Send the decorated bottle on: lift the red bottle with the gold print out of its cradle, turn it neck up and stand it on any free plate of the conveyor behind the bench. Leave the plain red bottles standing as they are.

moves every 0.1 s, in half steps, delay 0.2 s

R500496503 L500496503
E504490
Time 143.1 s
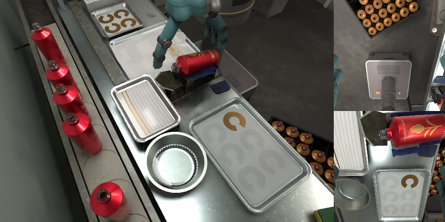C557 R518627394500600500588500548202t500381732i537616735m500616735r463616735e504446453 L669616377500600500413500452201t500620732i537383734m500383734r463383734e659472474

E512467
E521440
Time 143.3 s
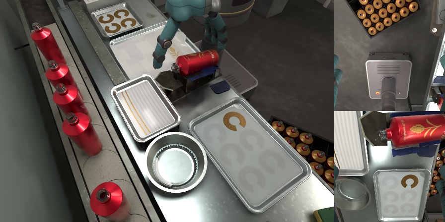C557 R518627394500600500588500548202t500381732i537616735m500616735r463616735e504446453 L669616377500600500413500451201t500620732i537383734m500383734r463383734e659472474

E527425
E524433
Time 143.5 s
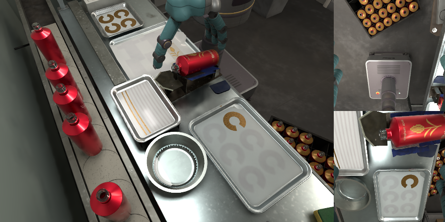C557 R518627394500600500588500548202t500381732i537616735m500616735r463616735e504446453 L669616377500600500413500451201t500620732i537383734m500383734r463383734e659472474

hold
hold
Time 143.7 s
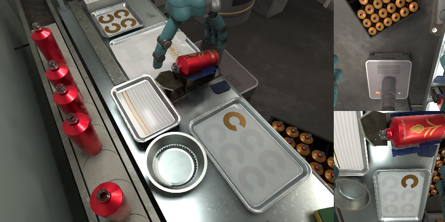C557 R518627394500600500588500548202t500381732i537616735m500616735r463616735e504446453 L669616377500600500413500451201t500620732i537383734m500383734r463383734e659472474

hold
hold
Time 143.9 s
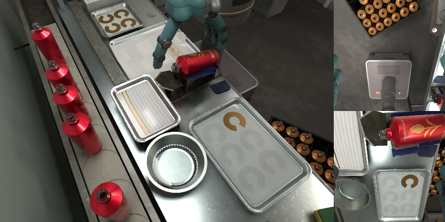C557 R518627394500600500588500548202t500381732i537616735m500616735r463616735e504446453 L669616377500600500413500451201t500620732i537383734m500383734r463383734e659472474

hold
hold
hold
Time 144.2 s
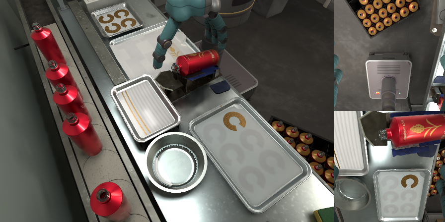C557 R518627394500600500588500548202t500381732i537616735m500616735r463616735e504446453 L669616377500600500413500451201t500620732i537383734m500383734r463383734e659472474

R506494511500494500500t500504500i500496500m500496500r500496500
R511492521500484500500t500510500i500490500m500490500r500490500
R515488531501476501500t500511500i500489500m500489500r500489500
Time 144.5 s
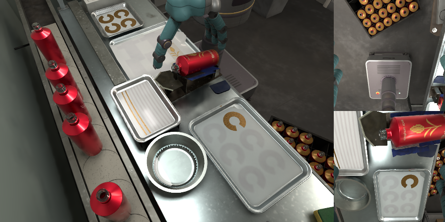C557 R518627395500600500587500550202t500382732i537615735m500615735r463615735e504446453 L669616377500600500413500451201t500620732i537383734m500383734r463383734e659472474

R518486536501470501500t500510499i500489499m500489499r500489499
R521488536501466501500t500507499i500489499m500489499r500489499
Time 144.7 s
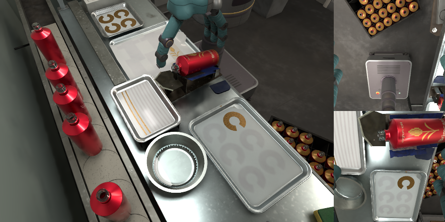C557 R520626398500600500582500557188t500390732i537606735m500606735r463606735e504445455 L669616377500600500413500451201t500620732i537383734m500383734r463383734e659472474

R521490536503464500500t500506500i500489500m500489500r500489500
R518494533503464500500t500506500i500488500m500488500r500488500
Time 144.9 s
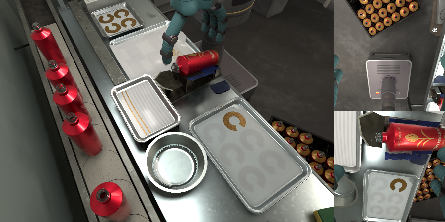C557 R522625401499600500574501568176t500395732i537599734m500599734r463599734e504443457 L669616377500600500413500451201t500620732i537383734m500383734r463383734e659472474

R514494532504464501500t500508500i500487500m500487500r500487500
R514496529504464501500t500508500i500488500m500488500r500488500
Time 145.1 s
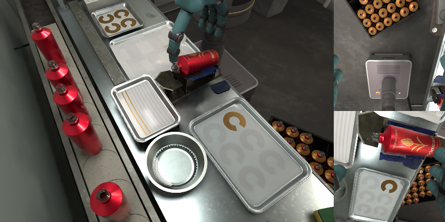C557 R524625405498600501563500577165t500398732i537592735m500592735r463592735e504442458 L669616377500600500413500451201t500620732i537383734m500383734r463383734e659472474

R515496528503464500500t500509499i500488500m500488500r500488500
R512498525503464500500t500509499i500488500m500488500r500488500
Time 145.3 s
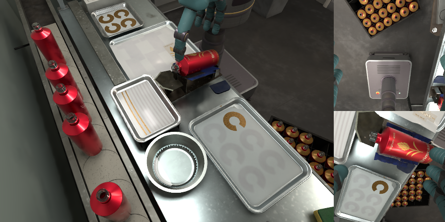C557 R525625408497600502552500586152t500403732i537584734m500584734r463584734e504442459 L669616377500600500413500451201t500620732i537383734m500383734r463383734e659472474

R512500522501464501500t500510500i500495500m500495500r500495500
R512502522501464501500t500511500i500495500m500495500r500495500
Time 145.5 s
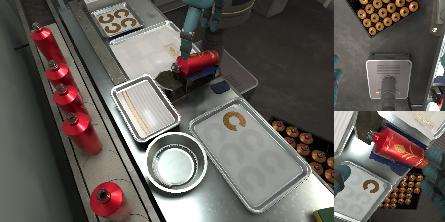C557 R526625410497600502539499592139t500409732i537576734m500576734r463576734e504442460 L669616377500600500413500451201t500620732i537383734m500383734r463383734e659472474

R511502521503464500500t500512500i500496500m500496500r500496500
R509502520504464501500t500512500
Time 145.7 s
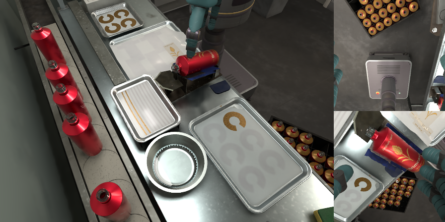C557 R528625412496600502525499597131t500414732i537574734m500574734r463574734e505442459 L669616377500600500413500451201t500620732i537383734m500383734r463383734e659472474

R508504518504464501500t500502500
R508504515501464501500t500509500i500494500m500494500r500494500
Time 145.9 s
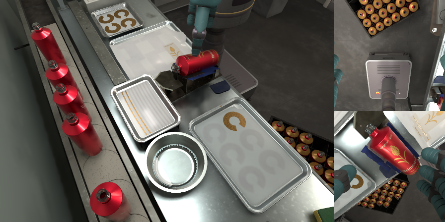C557 R528626414495600503512498599121t500422732i537571734m500571734r463571734e505442459 L669616377500600500413500451201t500620732i537383734m500383734r463383734e659472474

R506504514501464501500t500502500i500499500m500499500r500499500
R506504514503464500500t500504500i500498500m500498500r500498500
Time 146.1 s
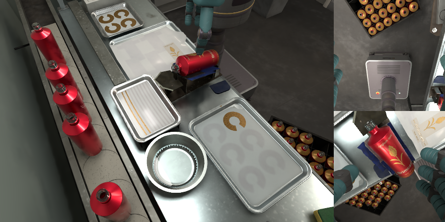C557 R529627415494600503497497600118t500423732i537570734m500570734r463570734e505442458 L669616377500600500413500451201t500620732i537383734m500383734r463383734e659472474

R505506515503464500500i500503500m500503500r500503500
R505508513501464501500t500501500
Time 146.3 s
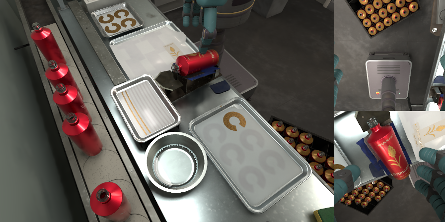C557 R530628417493600503483496599114t500426732i537568734m500568734r463568734e505443457 L669616377500600500413500451201t500620732i537383734m500383734r463383734e659472474

R503508511501466501500i500502500m500502500r500502500
R503506508501468501500
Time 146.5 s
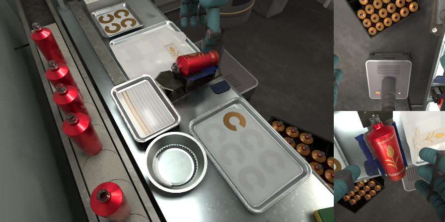C557 R530629418492600503469495595115t500427732i537570734m500570734r463570734e505443456 L669616377500600500413500451201t500620732i537383734m500383734r463383734e659472474

R503506508501470501500
R502504507501478501500
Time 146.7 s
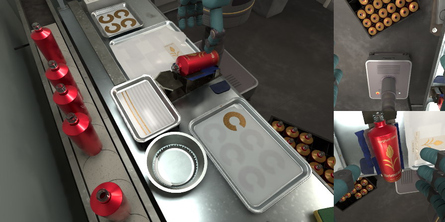C557 R530630418491600502458494590115t500427732i537570734m500570734r463570734e506444455 L669616377500600500413500451201t500620732i537383734m500383734r463383734e659472474

R503502506500486500500
hold
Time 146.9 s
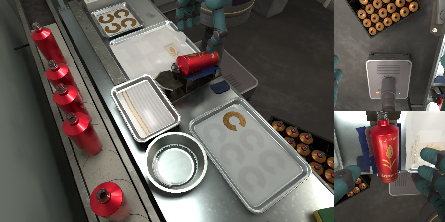C557 R530631419490600502449493586115t500427732i537570734m500570734r463570734e506444454 L669616377500600500413500451201t500620732i537383734m500383734r463383734e659472474

R502498504500498500500
R500496503
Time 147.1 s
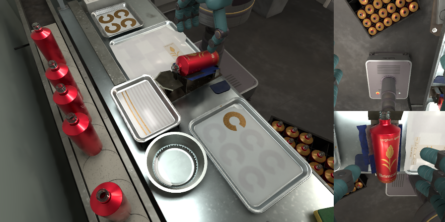C557 R531631419491600502447494584115t500427732i537570734m500570734r463570734e506445454 L669616377500600500413500451201t500620732i537383734m500383734r463383734e659472474

hold
R500498503 L502498504
R500506503e501512493 L502506504e501516496
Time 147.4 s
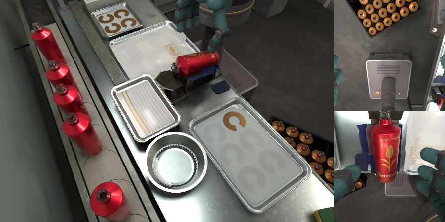C557 R531631419490600502446493584115t500427732i537570734m500570734r463570734e506445454 L669616377500600500413500451201t500620732i537383734m500383734r463383734e659472474

R500520503e503528494 L500520503e501532496
R500536503e501542493 L500538503e500548494
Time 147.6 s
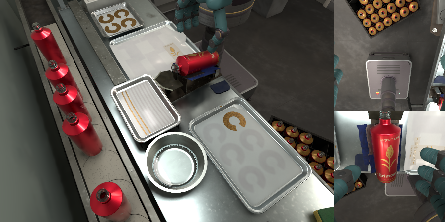C557 R530632419491600502447493584115t500427732i537570734m500570734r463570734e506445454 L669616377500600500413500451201t500620732i537383734m500383734r463383734e659473474

R500546503e502552486 L501548501e500554492
R500548503e504550484 L501548501e501552493
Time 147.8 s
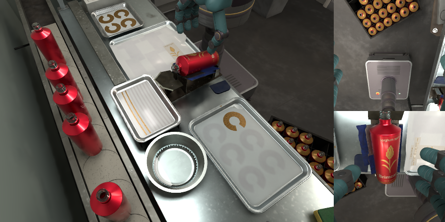C557 R530635419491600502447493584115t500427732i537570734m500570734r463570734e506449453 L669620377500600500413500451201t500620732i537383734m500383734r463383734e659477474

R502540504e503546491 L500540503e501548496
R502538504e503544494 L500538506e501548496
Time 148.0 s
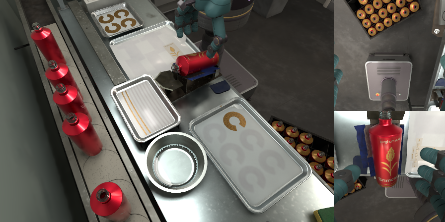C557 R530639419491600502447493584115t500427732i537570734m500570734r463570734e506452453 L669624377500600500413500451201t500620732i537383734m500383734r463383734e659480473

R502534504e501544496 L502534504e500546497
R500536503e500544494 L500536503e500548494
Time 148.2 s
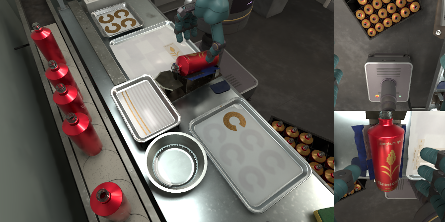C557 R530645419491600502447493584115t500427732i537570734m500570734r463570734e506459452 L669630377500600500413500451201t500620732i537383734m500383734r463383734e660487473

R500532503e499542499 L499532501e500546497
R500520503e499532507 L500520503e500538500
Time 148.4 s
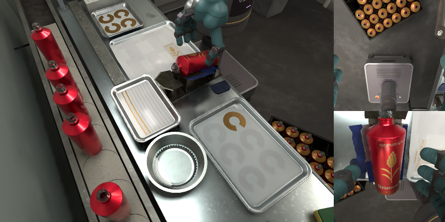C557 R531650419491600502447493584115t500427732i537570734m500570734r463570734e506463452 L670635377500600500413500451201t500620732i537383734m500383734r463383734e659491473

hold
hold
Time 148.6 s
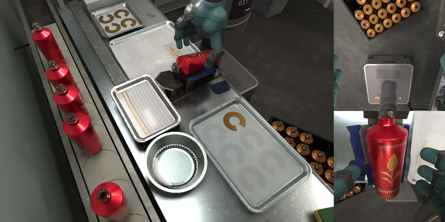C557 R530654419490600502447493584115t500427732i537570734m500570734r463570734e506467454 L669639377500600500413500451201t500620732i537383734m500383734r463383734e659495474

hold
hold
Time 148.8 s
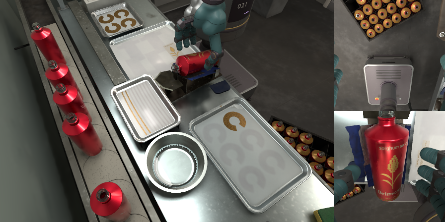C557 R530654419490600502447493584115t500427732i537570734m500570734r463570734e506467454 L669639377500600500413500451201t500620732i537383734m500383734r463383734e659495474

hold
R500514500t500505500i500495500m500495500r500495500
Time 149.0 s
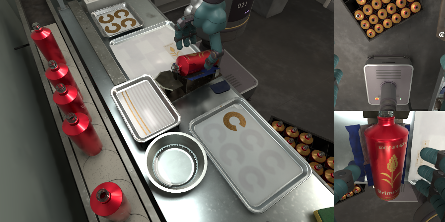C557 R530653419491600502447493584115t500427732i537570734m500570734r463570734e506467454 L669638377500600500413500451201t500620732i537383734m500383734r463383734e659495474

R499530499501500499500t500511500i500489500m500489500r500489500
R497538497t500512500i500488500m500488500r500488500
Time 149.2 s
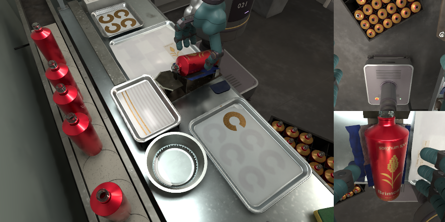C557 R530654419491600502447493584115t500427732i537570734m500570734r463570734e506468453 L669639377500600500413500451201t500620732i537383734m500383734r463383734e659495474

R497532497t500512500i500488500m500488500r500488500
R499522501t500512500i500488500m500488500r500488500
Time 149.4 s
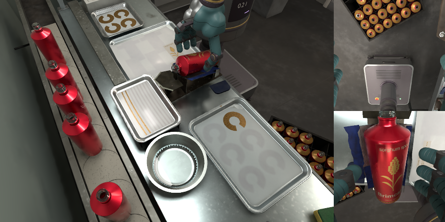C557 R530658419491600503447493584102t500433732i537563734m500563734r463563734e507471448 L669639377500600500413500451201t500620732i537383734m500383734r463383734e659495474

R499512504t500512500i500488500m500488500r500488500
R499508504t500511500i500489500m500489500r500489500
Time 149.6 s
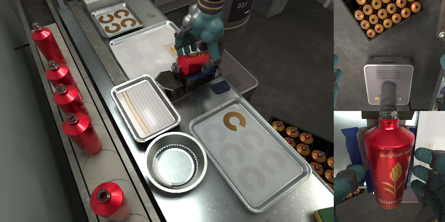C557 R530662418492600503446493584087t500441732i537556734m500556734r463556734e507472446 L669639377500600500413500451201t500620732i537383734m500383734r463383734e659495474

Rt500506499i500497499m500498499r500499499
Rt500516496i500493498m500494498r500496498
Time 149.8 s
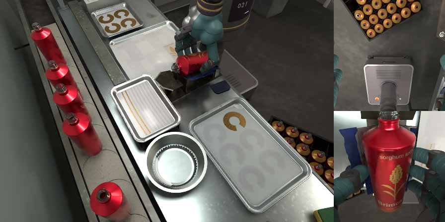C557 R530663418492600502446494584078t500445732i537552735m500551735r463550735e507473445 L669639377500600500413500451201t500620732i537383734m500383734r463383734e659495474

Rt500525494i500488498m500490498r500492498
Rt500523494i500487498m500489498
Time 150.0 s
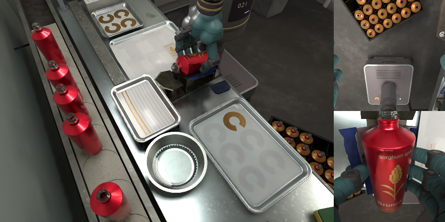C557 R530663418492600502446494584077t500446732i537552735m500551734r463549734e508473445 L669639377500600500413500451201t500620732i537383734m500383734r463383734e659495474

Rt500524495i500484498m500486498r500488498
R499496504
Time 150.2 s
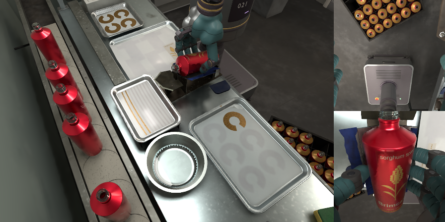C557 R530663418491600502446494584075t500447731i537552734m500551734r463549734e508473445 L669639377500600500413500451201t500620732i537383734m500383734r463383734e659495474

R499486504
R499470504
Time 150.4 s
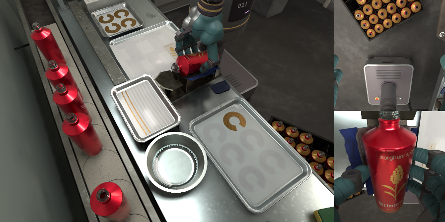C557 R530663418491600502447493584075t500447731i537552734m500551734r463549734e508473445 L669639377500600500413500451201t500620732i537383734m500383734r463383734e659495474

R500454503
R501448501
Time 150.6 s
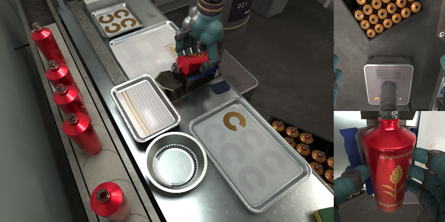C557 R529662418491600503447493584075t500447731i537551735m500550734r463549734e507471447 L669639377500600500413500451201t500620732i537383734m500383734r463383734e659495474

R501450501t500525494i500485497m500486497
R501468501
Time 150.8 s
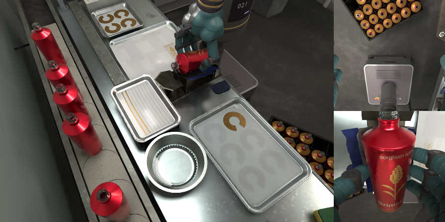C557 R529657418491600502447493584074t500448731i537551735m500550734r463547734e506468452 L669639377500600500413500451201t500620732i537383734m500383734r463383734e659495474

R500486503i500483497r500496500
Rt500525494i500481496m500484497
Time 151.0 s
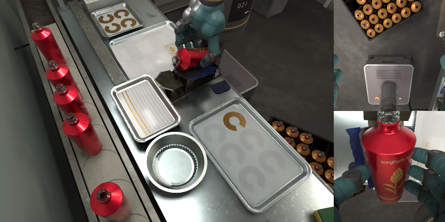C557 R530652418491600502446493584072t500449731i537551735m500550734r463542733e505466456 L669639377500600500413500451201t500620732i537383734m500383734r463383734e659495474

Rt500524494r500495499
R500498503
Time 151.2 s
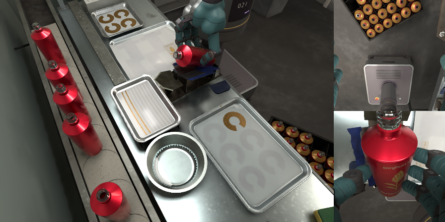C557 R530652418491600503447493584071t500450731i537552735m500549734r463539733e505466456 L669639377500600500413500451201t500620732i537383734m500383734r463383734e659495474

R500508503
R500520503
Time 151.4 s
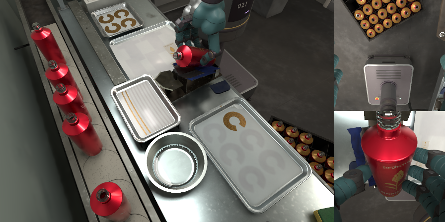C557 R530652418491600503447493584070t500450731i537552735m500549734r463539732e505467455 L669639377500600500413500451201t500620732i537383734m500383734r463383734e659495474

R500526503
R500526506
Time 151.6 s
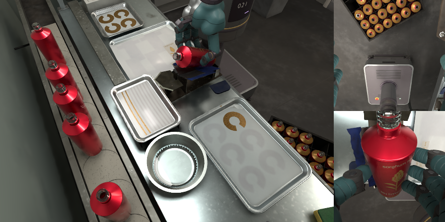C557 R530654418492600503447493584070t500450731i537551735m500549734r463539732e505468453 L669639377500600500413500451201t500620732i537383734m500383734r463383734e659495474

R499522507
R497520506
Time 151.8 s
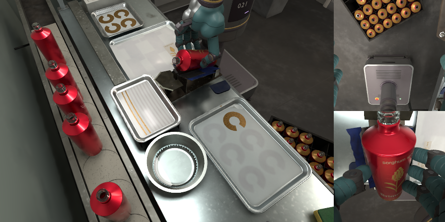C557 R530657418493600503447493584070t500450731i537551735m500549734r463540732e505470451 L669639377500600500413500451201t500620732i537383734m500383734r463383734e659495474

R500512506
Ri500484497m500487498r500494500
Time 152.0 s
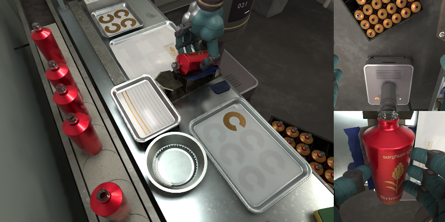C557 R530659418493600504447493584068t500450731i537550735m500547734r463540732e505471449 L669639377500600500413500451201t500620732i537383734m500383734r463383734e659495474

R499506504
hold
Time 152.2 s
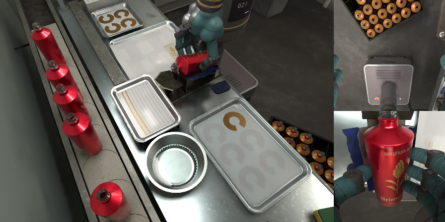C557 R530659418493600503447493584068t500451731i537550735m500547734r463540732e506471449 L669639377500600500413500451201t500620732i537383734m500383734r463383734e659495474

R497510503t500518496i500488498m500490498r500496500
Rt500506499i500496499m500497499r500498500
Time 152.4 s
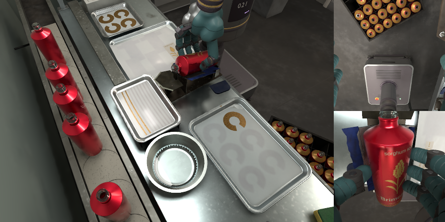C557 R530659418493600503447493584068t500451731i537550735m500547734r463541732e506471449 L669639377500600500413500451201t500620732i537383734m500383734r463383734e659495474

R497510503t500499500i500501500m500501500r500501500
R497514503t500499500i500501500m500501500
R497518503t500498500i500501500m500502500r500502501
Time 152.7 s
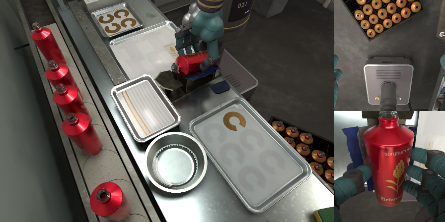C557 R530659418492600503447493584070t500450731i537551735m500548734r463541731e506471448 L669639377500600500413500451201t500620732i537383734m500383734r463383734e659495474

R497518503t500499500i500502500m500502500r500501501
R499514501t500496500i500505500m500505500r500506501
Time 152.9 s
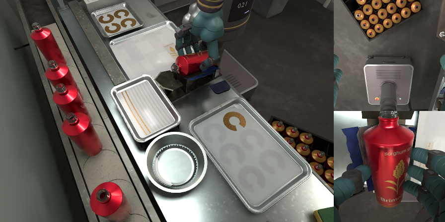C557 R530660418492600503447493584074t500447731i537552735m500550734r463544732e506472447 L669639377500600500413500451201t500620732i537383734m500383734r463383734e659495474

R500508503t500494501i500507500m500507501r500511502
R500504503t500494501i500504500m500506500r500511502
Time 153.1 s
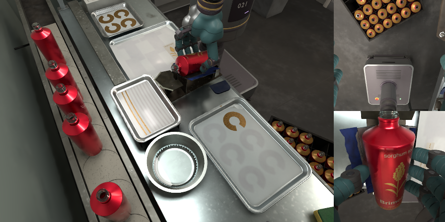C557 R530662418492600503446493584077t500445731i537553735m500551734r463546732e507472446 L669639377500600500413500451201t500620732i537383734m500383734r463383734e659495474

R500504503t500492501i500500499m500503500
Ri500499500r500502501
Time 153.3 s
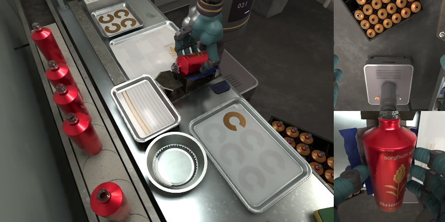C557 R530663418492600503446493584083t500445731i537558735m500556735r463553734e507473445 L669639377500600500413500451201t500620732i537383734m500383734r463383734e659495474

Rt500491501i500499500m500499500r500499500
Rt500491502
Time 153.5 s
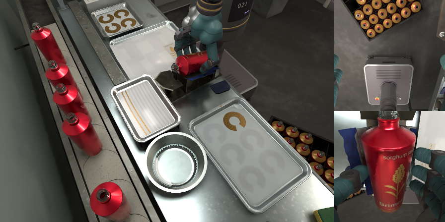C557 R530663418492600502446494584085t500444731i537557734m500557735r463558734e507473445 L669639377500600500413500451201t500620732i537383734m500383734r463383734e659495474

Rt500495502i500497500m500497500r500497500
Rt500498501i500492500m500492500r500492500
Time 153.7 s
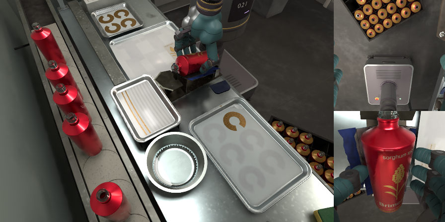C557 R529663418492600502446494584085t500444731i537557735m500557735r463557734e507473445 L669639377500600500413500451201t500620732i537383734m500383734r463383734e659495474

Ri500488500m500488500r500488500
Rt500501500i500500499m500500499r500500499
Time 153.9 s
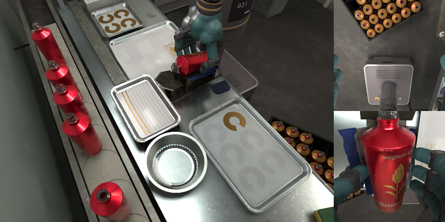C557 R530663418492600502446494584081t500445731i537554735m500554735r463554735e507473445 L669639377500600500413500451201t500620732i537383734m500383734r463383734e659495474

R500502500t500509499i500499499m500499499r500500499
Rt500519497i500494499m500495499r500496499
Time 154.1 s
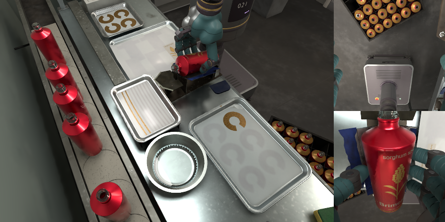C557 R530663418492600502446494584078t500445731i537551735m500551735r463549735e507473445 L669639377500600500413500451201t500620732i537383734m500383734r463383734e659495474

Rt500524495i500488498m500488498r500490498
R499494504t500521495i500487498
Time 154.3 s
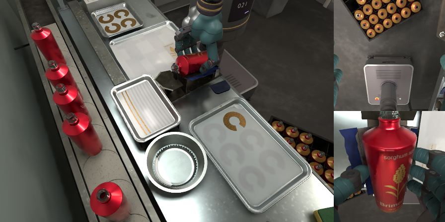C557 R530663418492600502446494584076t500448731i537553734m500553734r463551734e507473445 L669639377500600500413500451201t500620732i537383734m500383734r463383734e659495474

R499486504t500523495i500484498m500484498r500487498
R499470504
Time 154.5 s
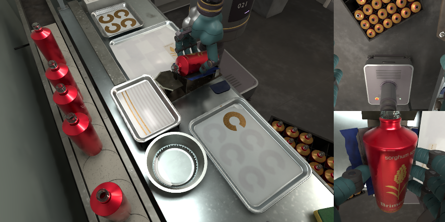C557 R530663418492600502446494584075t500449731i537553734m500553734r463551734e507473445 L669639377500600500413500451201t500620732i537383734m500383734r463383734e659495474

R501454501
R503448503t500524494r500489498
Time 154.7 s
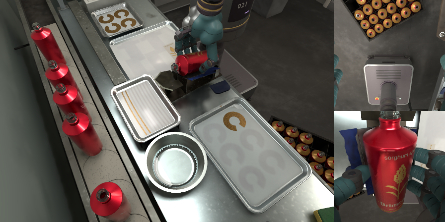C557 R529661418491600503447493584075t500448731i537552734m500552734r463550734e507472447 L669639377500600500413500451201t500620732i537383734m500383734r463383734e659495474

R500450503
R501468501
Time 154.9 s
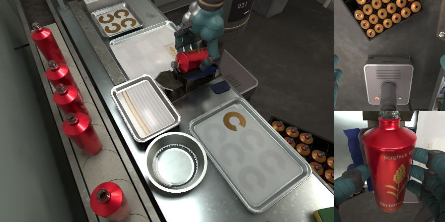C557 R529656418491600502446493584075t500448731i537552735m500551735r463549734e506468452 L669639377500600500413500451201t500620732i537383734m500383734r463383734e659495474

hold
R501496501
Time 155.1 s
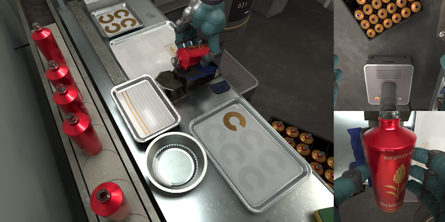C557 R530652418491600502446493584075t500448731i537552735m500551735r463549734e505466456 L669638377500600500413500451201t500620732i537383734m500383734r463383734e659495474

hold
hold
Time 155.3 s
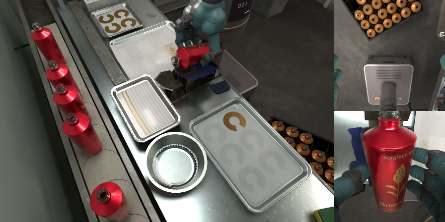C557 R530652418491600503447493584075t500448731i537552735m500551735r463549734e505467455 L669639377500600500413500451201t500620732i537383734m500383734r463383734e659495474

hold
R500492506
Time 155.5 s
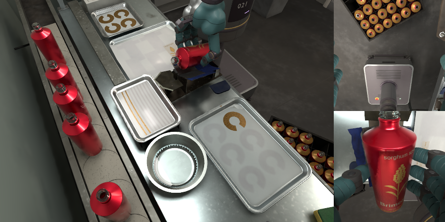C557 R530652418491600503447493584075t500448731i537552735m500551735r463549734e505467455 L669639377500600500413500451201t500620732i537383734m500383734r463383734e659495474

R500492506
R502492504
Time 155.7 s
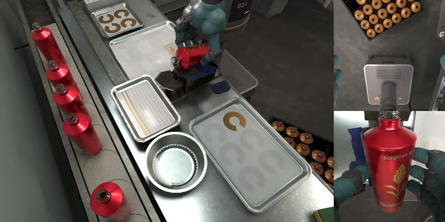C557 R530652418491600503447493584075t500448731i537552735m500551735r463549734e505467455 L669639377500600500413500451201t500620732i537383734m500383734r463383734e659495474

hold
hold
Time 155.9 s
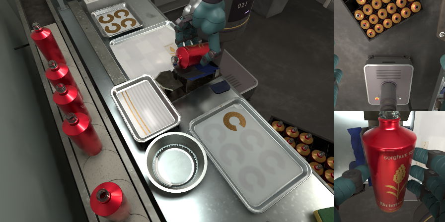C557 R530652418491600503447493584075t500448731i537552735m500551735r463549734e505466456 L669639377500600500413500451201t500620732i537383734m500383734r463383734e659495474

hold
R500476492
R499458477497502503500
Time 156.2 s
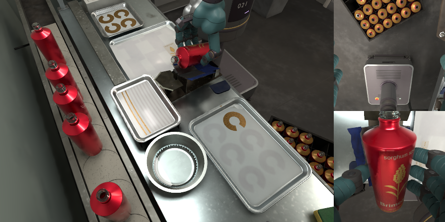C557 R530652418491600503447493584075t500448731i537552735m500551735r463549734e505466456 L669639377500600500413500451201t500620732i537383734m500383734r463383734e659495474

R499438458493502513500
R498430443488502522500
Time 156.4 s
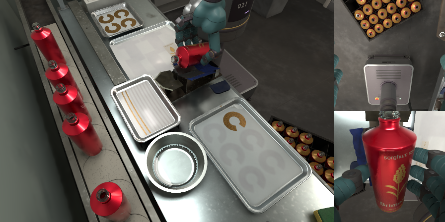C557 R529648416490600502447493585075t500448731i537552735m500551735r463549734e505465459 L669639377500600500413500451201t500620732i537383734m500383734r463383734e659495474

R493428428484502529500
R486432418483504533500
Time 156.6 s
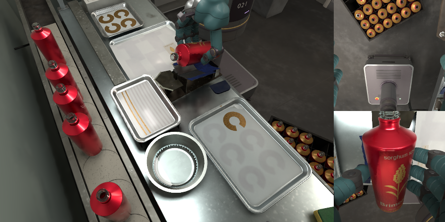C557 R529641409483599498448493585075t500448731i537552735m500551735r463549734e507463461 L669639377500600500413500451201t500620732i537383734m500383734r463383734e659495474

R479442412481504535500
R471454408481504535500
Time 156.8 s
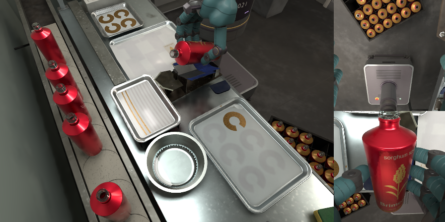C557 R527634401471596493451492587075t500448731i537552735m500551735r463549734e510462460 L669639377500600500413500451201t500620732i537383734m500383734r463383734e659495474

R464468406479504535500
R460478405479502535500
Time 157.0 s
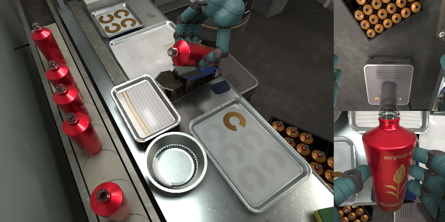C557 R524630393463592489452491588075t500448731i537552735m500551735r463549734e511463458 L669639377500600500413500451201t500620732i537383734m500383734r463383734e659495474

R456490407479502535500
R452500408477502536500
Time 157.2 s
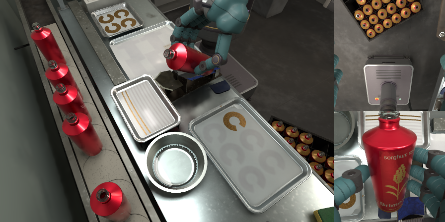C557 R518627380449584483456492589075t500448731i537552735m500551735r463549734e517467449 L669639377500600500413500451201t500620732i537383734m500383734r463383734e659495474

R447512410477502536500
R445518413477502536500
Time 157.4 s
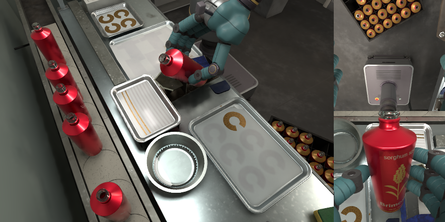C557 R512627370438576478458492591075t500448731i537552735m500551735r463549734e523473441 L669639377500600500413500451201t500620732i537383734m500383734r463383734e659494474

R442524416479502535500
R441528417479500535500
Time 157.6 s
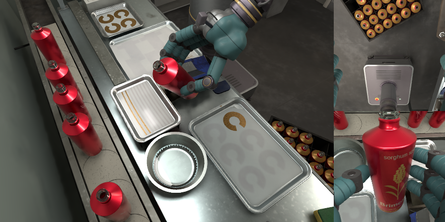C557 R506630360429565475461493592075t500448731i537552735m500551735r463549734e529480431 L669639377500600500413500451201t500620732i537383734m500383734r463383734e659494474

R441532417477500536500e552610415
R439534419477500536500e547622418
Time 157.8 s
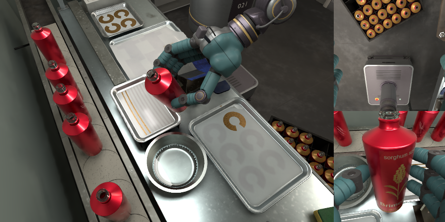C557 R499633350421554472463494593075t500448731i537552735m500551735r463549734e535490422 L669639377500600500413500451201t500620732i537383734m500383734r463383734e659494474

R438536420479498535500
R438538423480498530500
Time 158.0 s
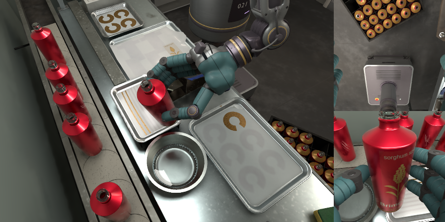C557 R493637341414541470466496594075t500448731i537552735m500551735r463549734e539503414 L669639377500600499413500451201t500620732i537383734m500383734r463383734e659494474

R441536428485496522500
R447530437492496512500
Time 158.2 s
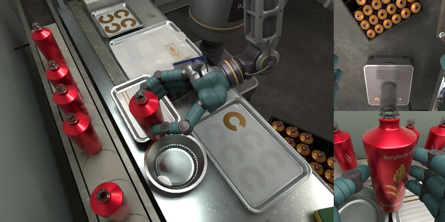C557 R487640334410532469467498594075t500448731i537552735m500551735r463549734e542509410 L669639377500600499413500451201t500620732i537383734m500383734r463383734e659494474

R457518455496494504500
R472510471
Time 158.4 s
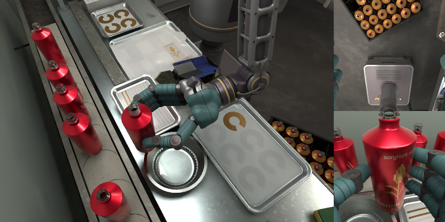C557 R480645325408523469468499595075t500448731i537552735m500551735r463549734e544526403 L669639377500600500413500451201t500620732i537383734m500383734r463383734e659494474

R485500486
hold
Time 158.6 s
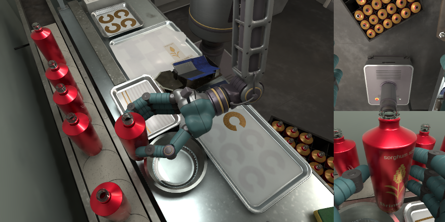C557 R476647321408523468467500594075t500448731i537552735m500551735r463549734e544529402 L669639377500600500413500451201t500620732i537383734m500383734r463383734e659494474

hold
R502494504
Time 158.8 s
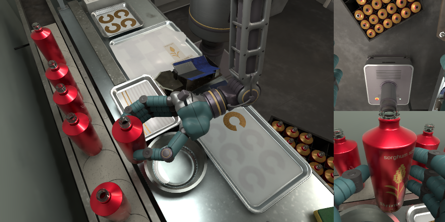C557 R476647320408523467466500594075t500448731i537552735m500551735r463549734e543529402 L669639377500600500413500451201t500620732i537383734m500383734r463383734e659494474

R499496501
R484500496
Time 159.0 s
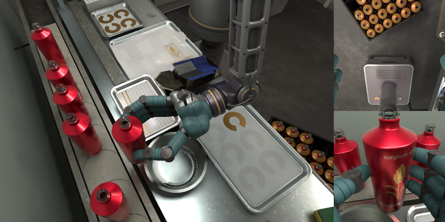C557 R476647320409523466466500594075t500448731i537552735m500551735r463549734e543528402 L669639377500600500413500451201t500620732i537383734m500383734r463383734e659494474

R467508491e481528491
R443518485e470538488
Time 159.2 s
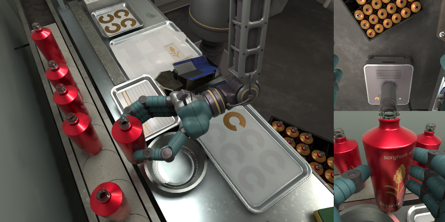C557 R475647320409523466465500594075t500448731i537552735m500551735r463549734e543528402 L669639377500600500413500451201t500620732i537383734m500383734r463383734e659494474

R430526478e466546487
R419530476
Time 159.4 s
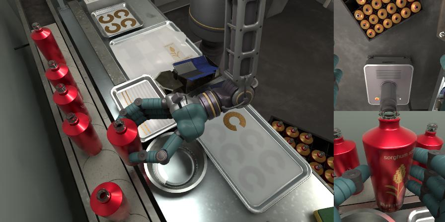C557 R469650318409523467466500594075t500448731i537552735m500551735r463549734e539532401 L669639377500600500413500451201t500620732i537383734m500383734r463383734e659494474

R417532474
R427536478
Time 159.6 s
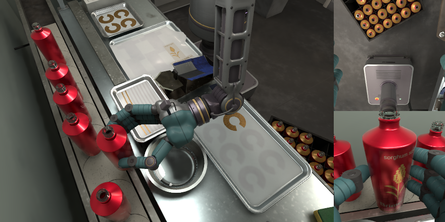C557 R460654315408523467466500594075t500448731i537552735m500551735r463549734e535537400 L669639377500600500413500451201t500620732i537383734m500383734r463383734e659494474

R444538483
R470534491
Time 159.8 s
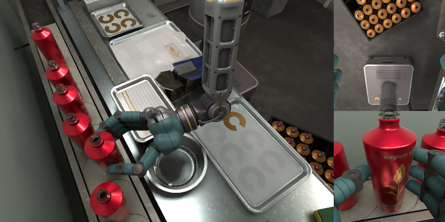C557 R452659312408523467467500594075t500448731i537552735m500551735r463549734e532543399 L669639377500600500413500451201t500620732i537383734m500383734r463383734e659494474

R487526499
R497516503
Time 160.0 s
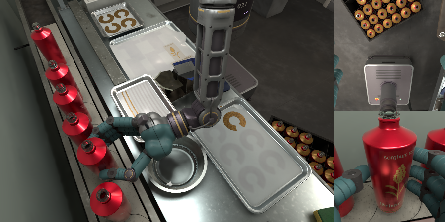C557 R447663310408523467466500594075t500448731i537552735m500551735r463549734e531548398 L669639377500600500413500451201t500620732i537383734m500383734r463383734e660494474

R500510503e491524497
R503506503e491520497
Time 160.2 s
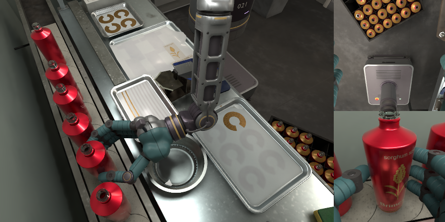C557 R447666310408523467466500594075t500448731i537552735m500551735r463549734e531549398 L669639377500600500413500451201t500620732i537383734m500383734r463383734e660494474

Re497516497
hold
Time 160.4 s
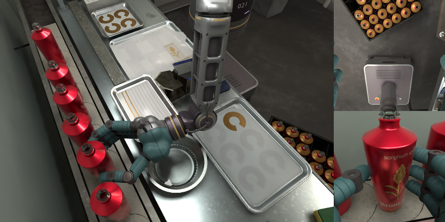C557 R447666310408522466466500594075t500448731i537552735m500552735r463549734e530551398 L669639377500600500413500451201t500620732i537383734m500383734r463383734e659495474

hold
R500506503t500518496i500489498m500489498r500492499
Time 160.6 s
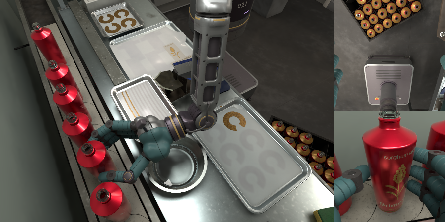C557 R447666310408522466466500594075t500448731i537552735m500552735r463549734e530551398 L669639377500600500413500451201t500620732i537383734m500383734r463383734e659494474

Rt500506499i500496500m500496500r500497500
R500504503t500499500i500501500m500501500r500501500
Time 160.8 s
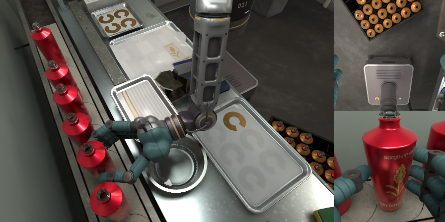C557 R447666310408522466465500594075t500448731i537552735m500552735r463550734e530551398 L669639377500600500413500451201t500620732i537383734m500383734r463383734e659494474

Rt500499500i500501500m500501500r500501500
Rt500498500i500501500m500501500r500502500
R503500503t500498500i500502500m500502500r500502500
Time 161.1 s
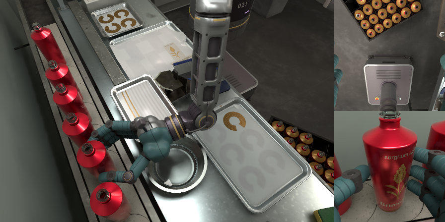C557 R447666310409522466465500594078t500447731i537554735m500553735r463551734e529551398 L669639377500600500413500451201t500620732i537383734m500383734r463383734e659494474

R519492509t500494500i500505500m500505500r500506500
R539484517t500493500i500506500m500506500r500506500
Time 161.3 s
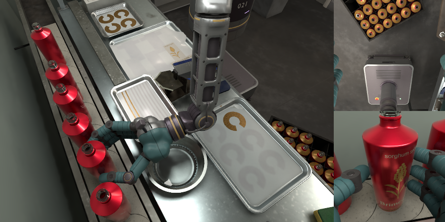C557 R447667310409523466465500594080t500446731i537554735m500554735r463552734e529551398 L669639377500600500413500451201t500620732i537383734m500383734r463383734e659494474

R565472525i500503500m500503500
R580464531500502500500
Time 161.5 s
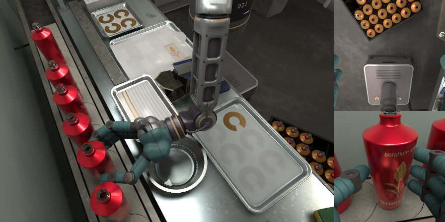C557 R448667311409523466465500594083t500444731i537556735m500556735r463554734e530551398 L669639377500600500413500451201t500620732i537383734m500383734r463383734e659494474

R590454535t500499501e540460507
R590448535e538460509
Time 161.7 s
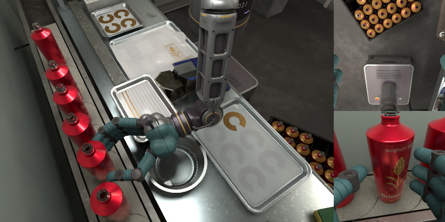C557 R457664314409523465464500593091t500440731i537559735m500559735r463557734e536544398 L669639377500600500413500451201t500620732i537383734m500383734r463383734e659494474

R583446534e538464509 L500496503
R573450530e536470509
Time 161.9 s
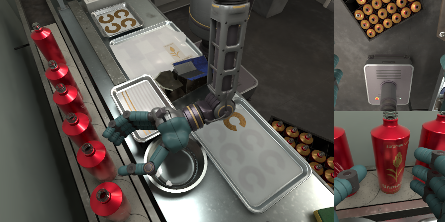C557 R467659317409524465464501593091t500439732i537559735m500559735r463558734e540538400 L669639377500600500413500451201t500620732i537383734m500383734r463383734e659495474

R556460522
R537472516
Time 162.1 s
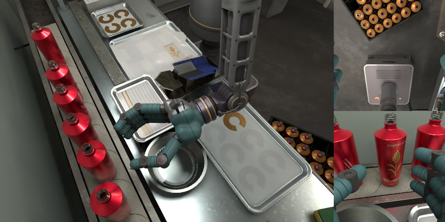C557 R473655320409524465464501593091t500439732i537559735m500559735r463558734e541535400 L669639377500600500413500452201t500620732i537383734m500383734r463383734e659495474

R517484508
R504492504
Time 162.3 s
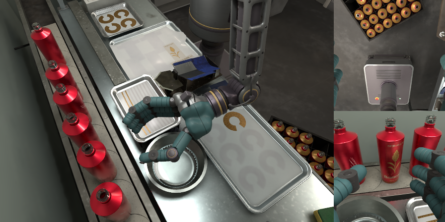C557 R481651323409524465464500593091t500439732i537559735m500559735r463558734e545530402 L669639377500600500413500451201t500620732i537383734m500383734r463383734e659495474

hold
hold
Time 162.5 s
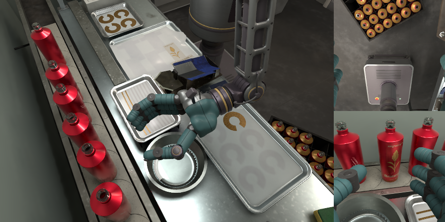C557 R482649323409524466465500594091t500439732i537559735m500559735r463558734e545529402 L669639377500600500413500451201t500620732i537383734m500383734r463383734e659495474

hold
hold
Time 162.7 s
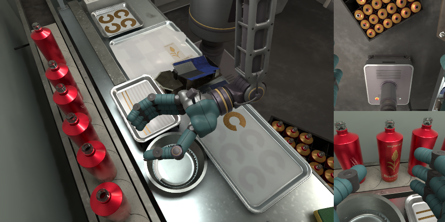C557 R482650323409523466465500594091t500439732i537559735m500559735r463558734e546530402 L669639377500600500413500451201t500620732i537383734m500383734r463383734e659495474

R500494503
hold
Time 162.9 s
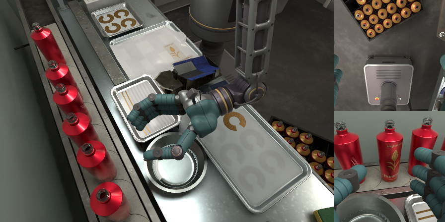C557 R482650323409523466466500594091t500439732i537559735m500559735r463558734e546530402 L670639377500600500413500451201t500620732i537383734m500383734r463383734e659494474

R500494503
hold
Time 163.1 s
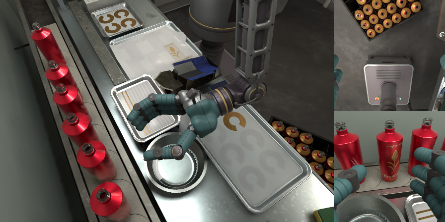C557 R482649323409523467466500594091t500439732i537559735m500559735r463558734e546530402 L669639377500600500413500451201t500620732i537383734m500383734r463383734e659494474

hold
hold
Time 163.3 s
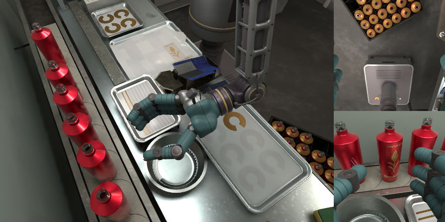C557 R482649323409523467466500594091t500439732i537559735m500559735r463558734e546530402 L669639377500600500413500451201t500620732i537383734m500383734r463383734e659494474

hold
hold
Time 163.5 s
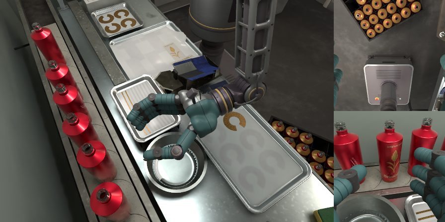C557 R482649323409523467466500594091t500439732i537559735m500559735r463558734e546530402 L669639377500600500413500451201t500620732i537383734m500383734r463383734e659494474

done
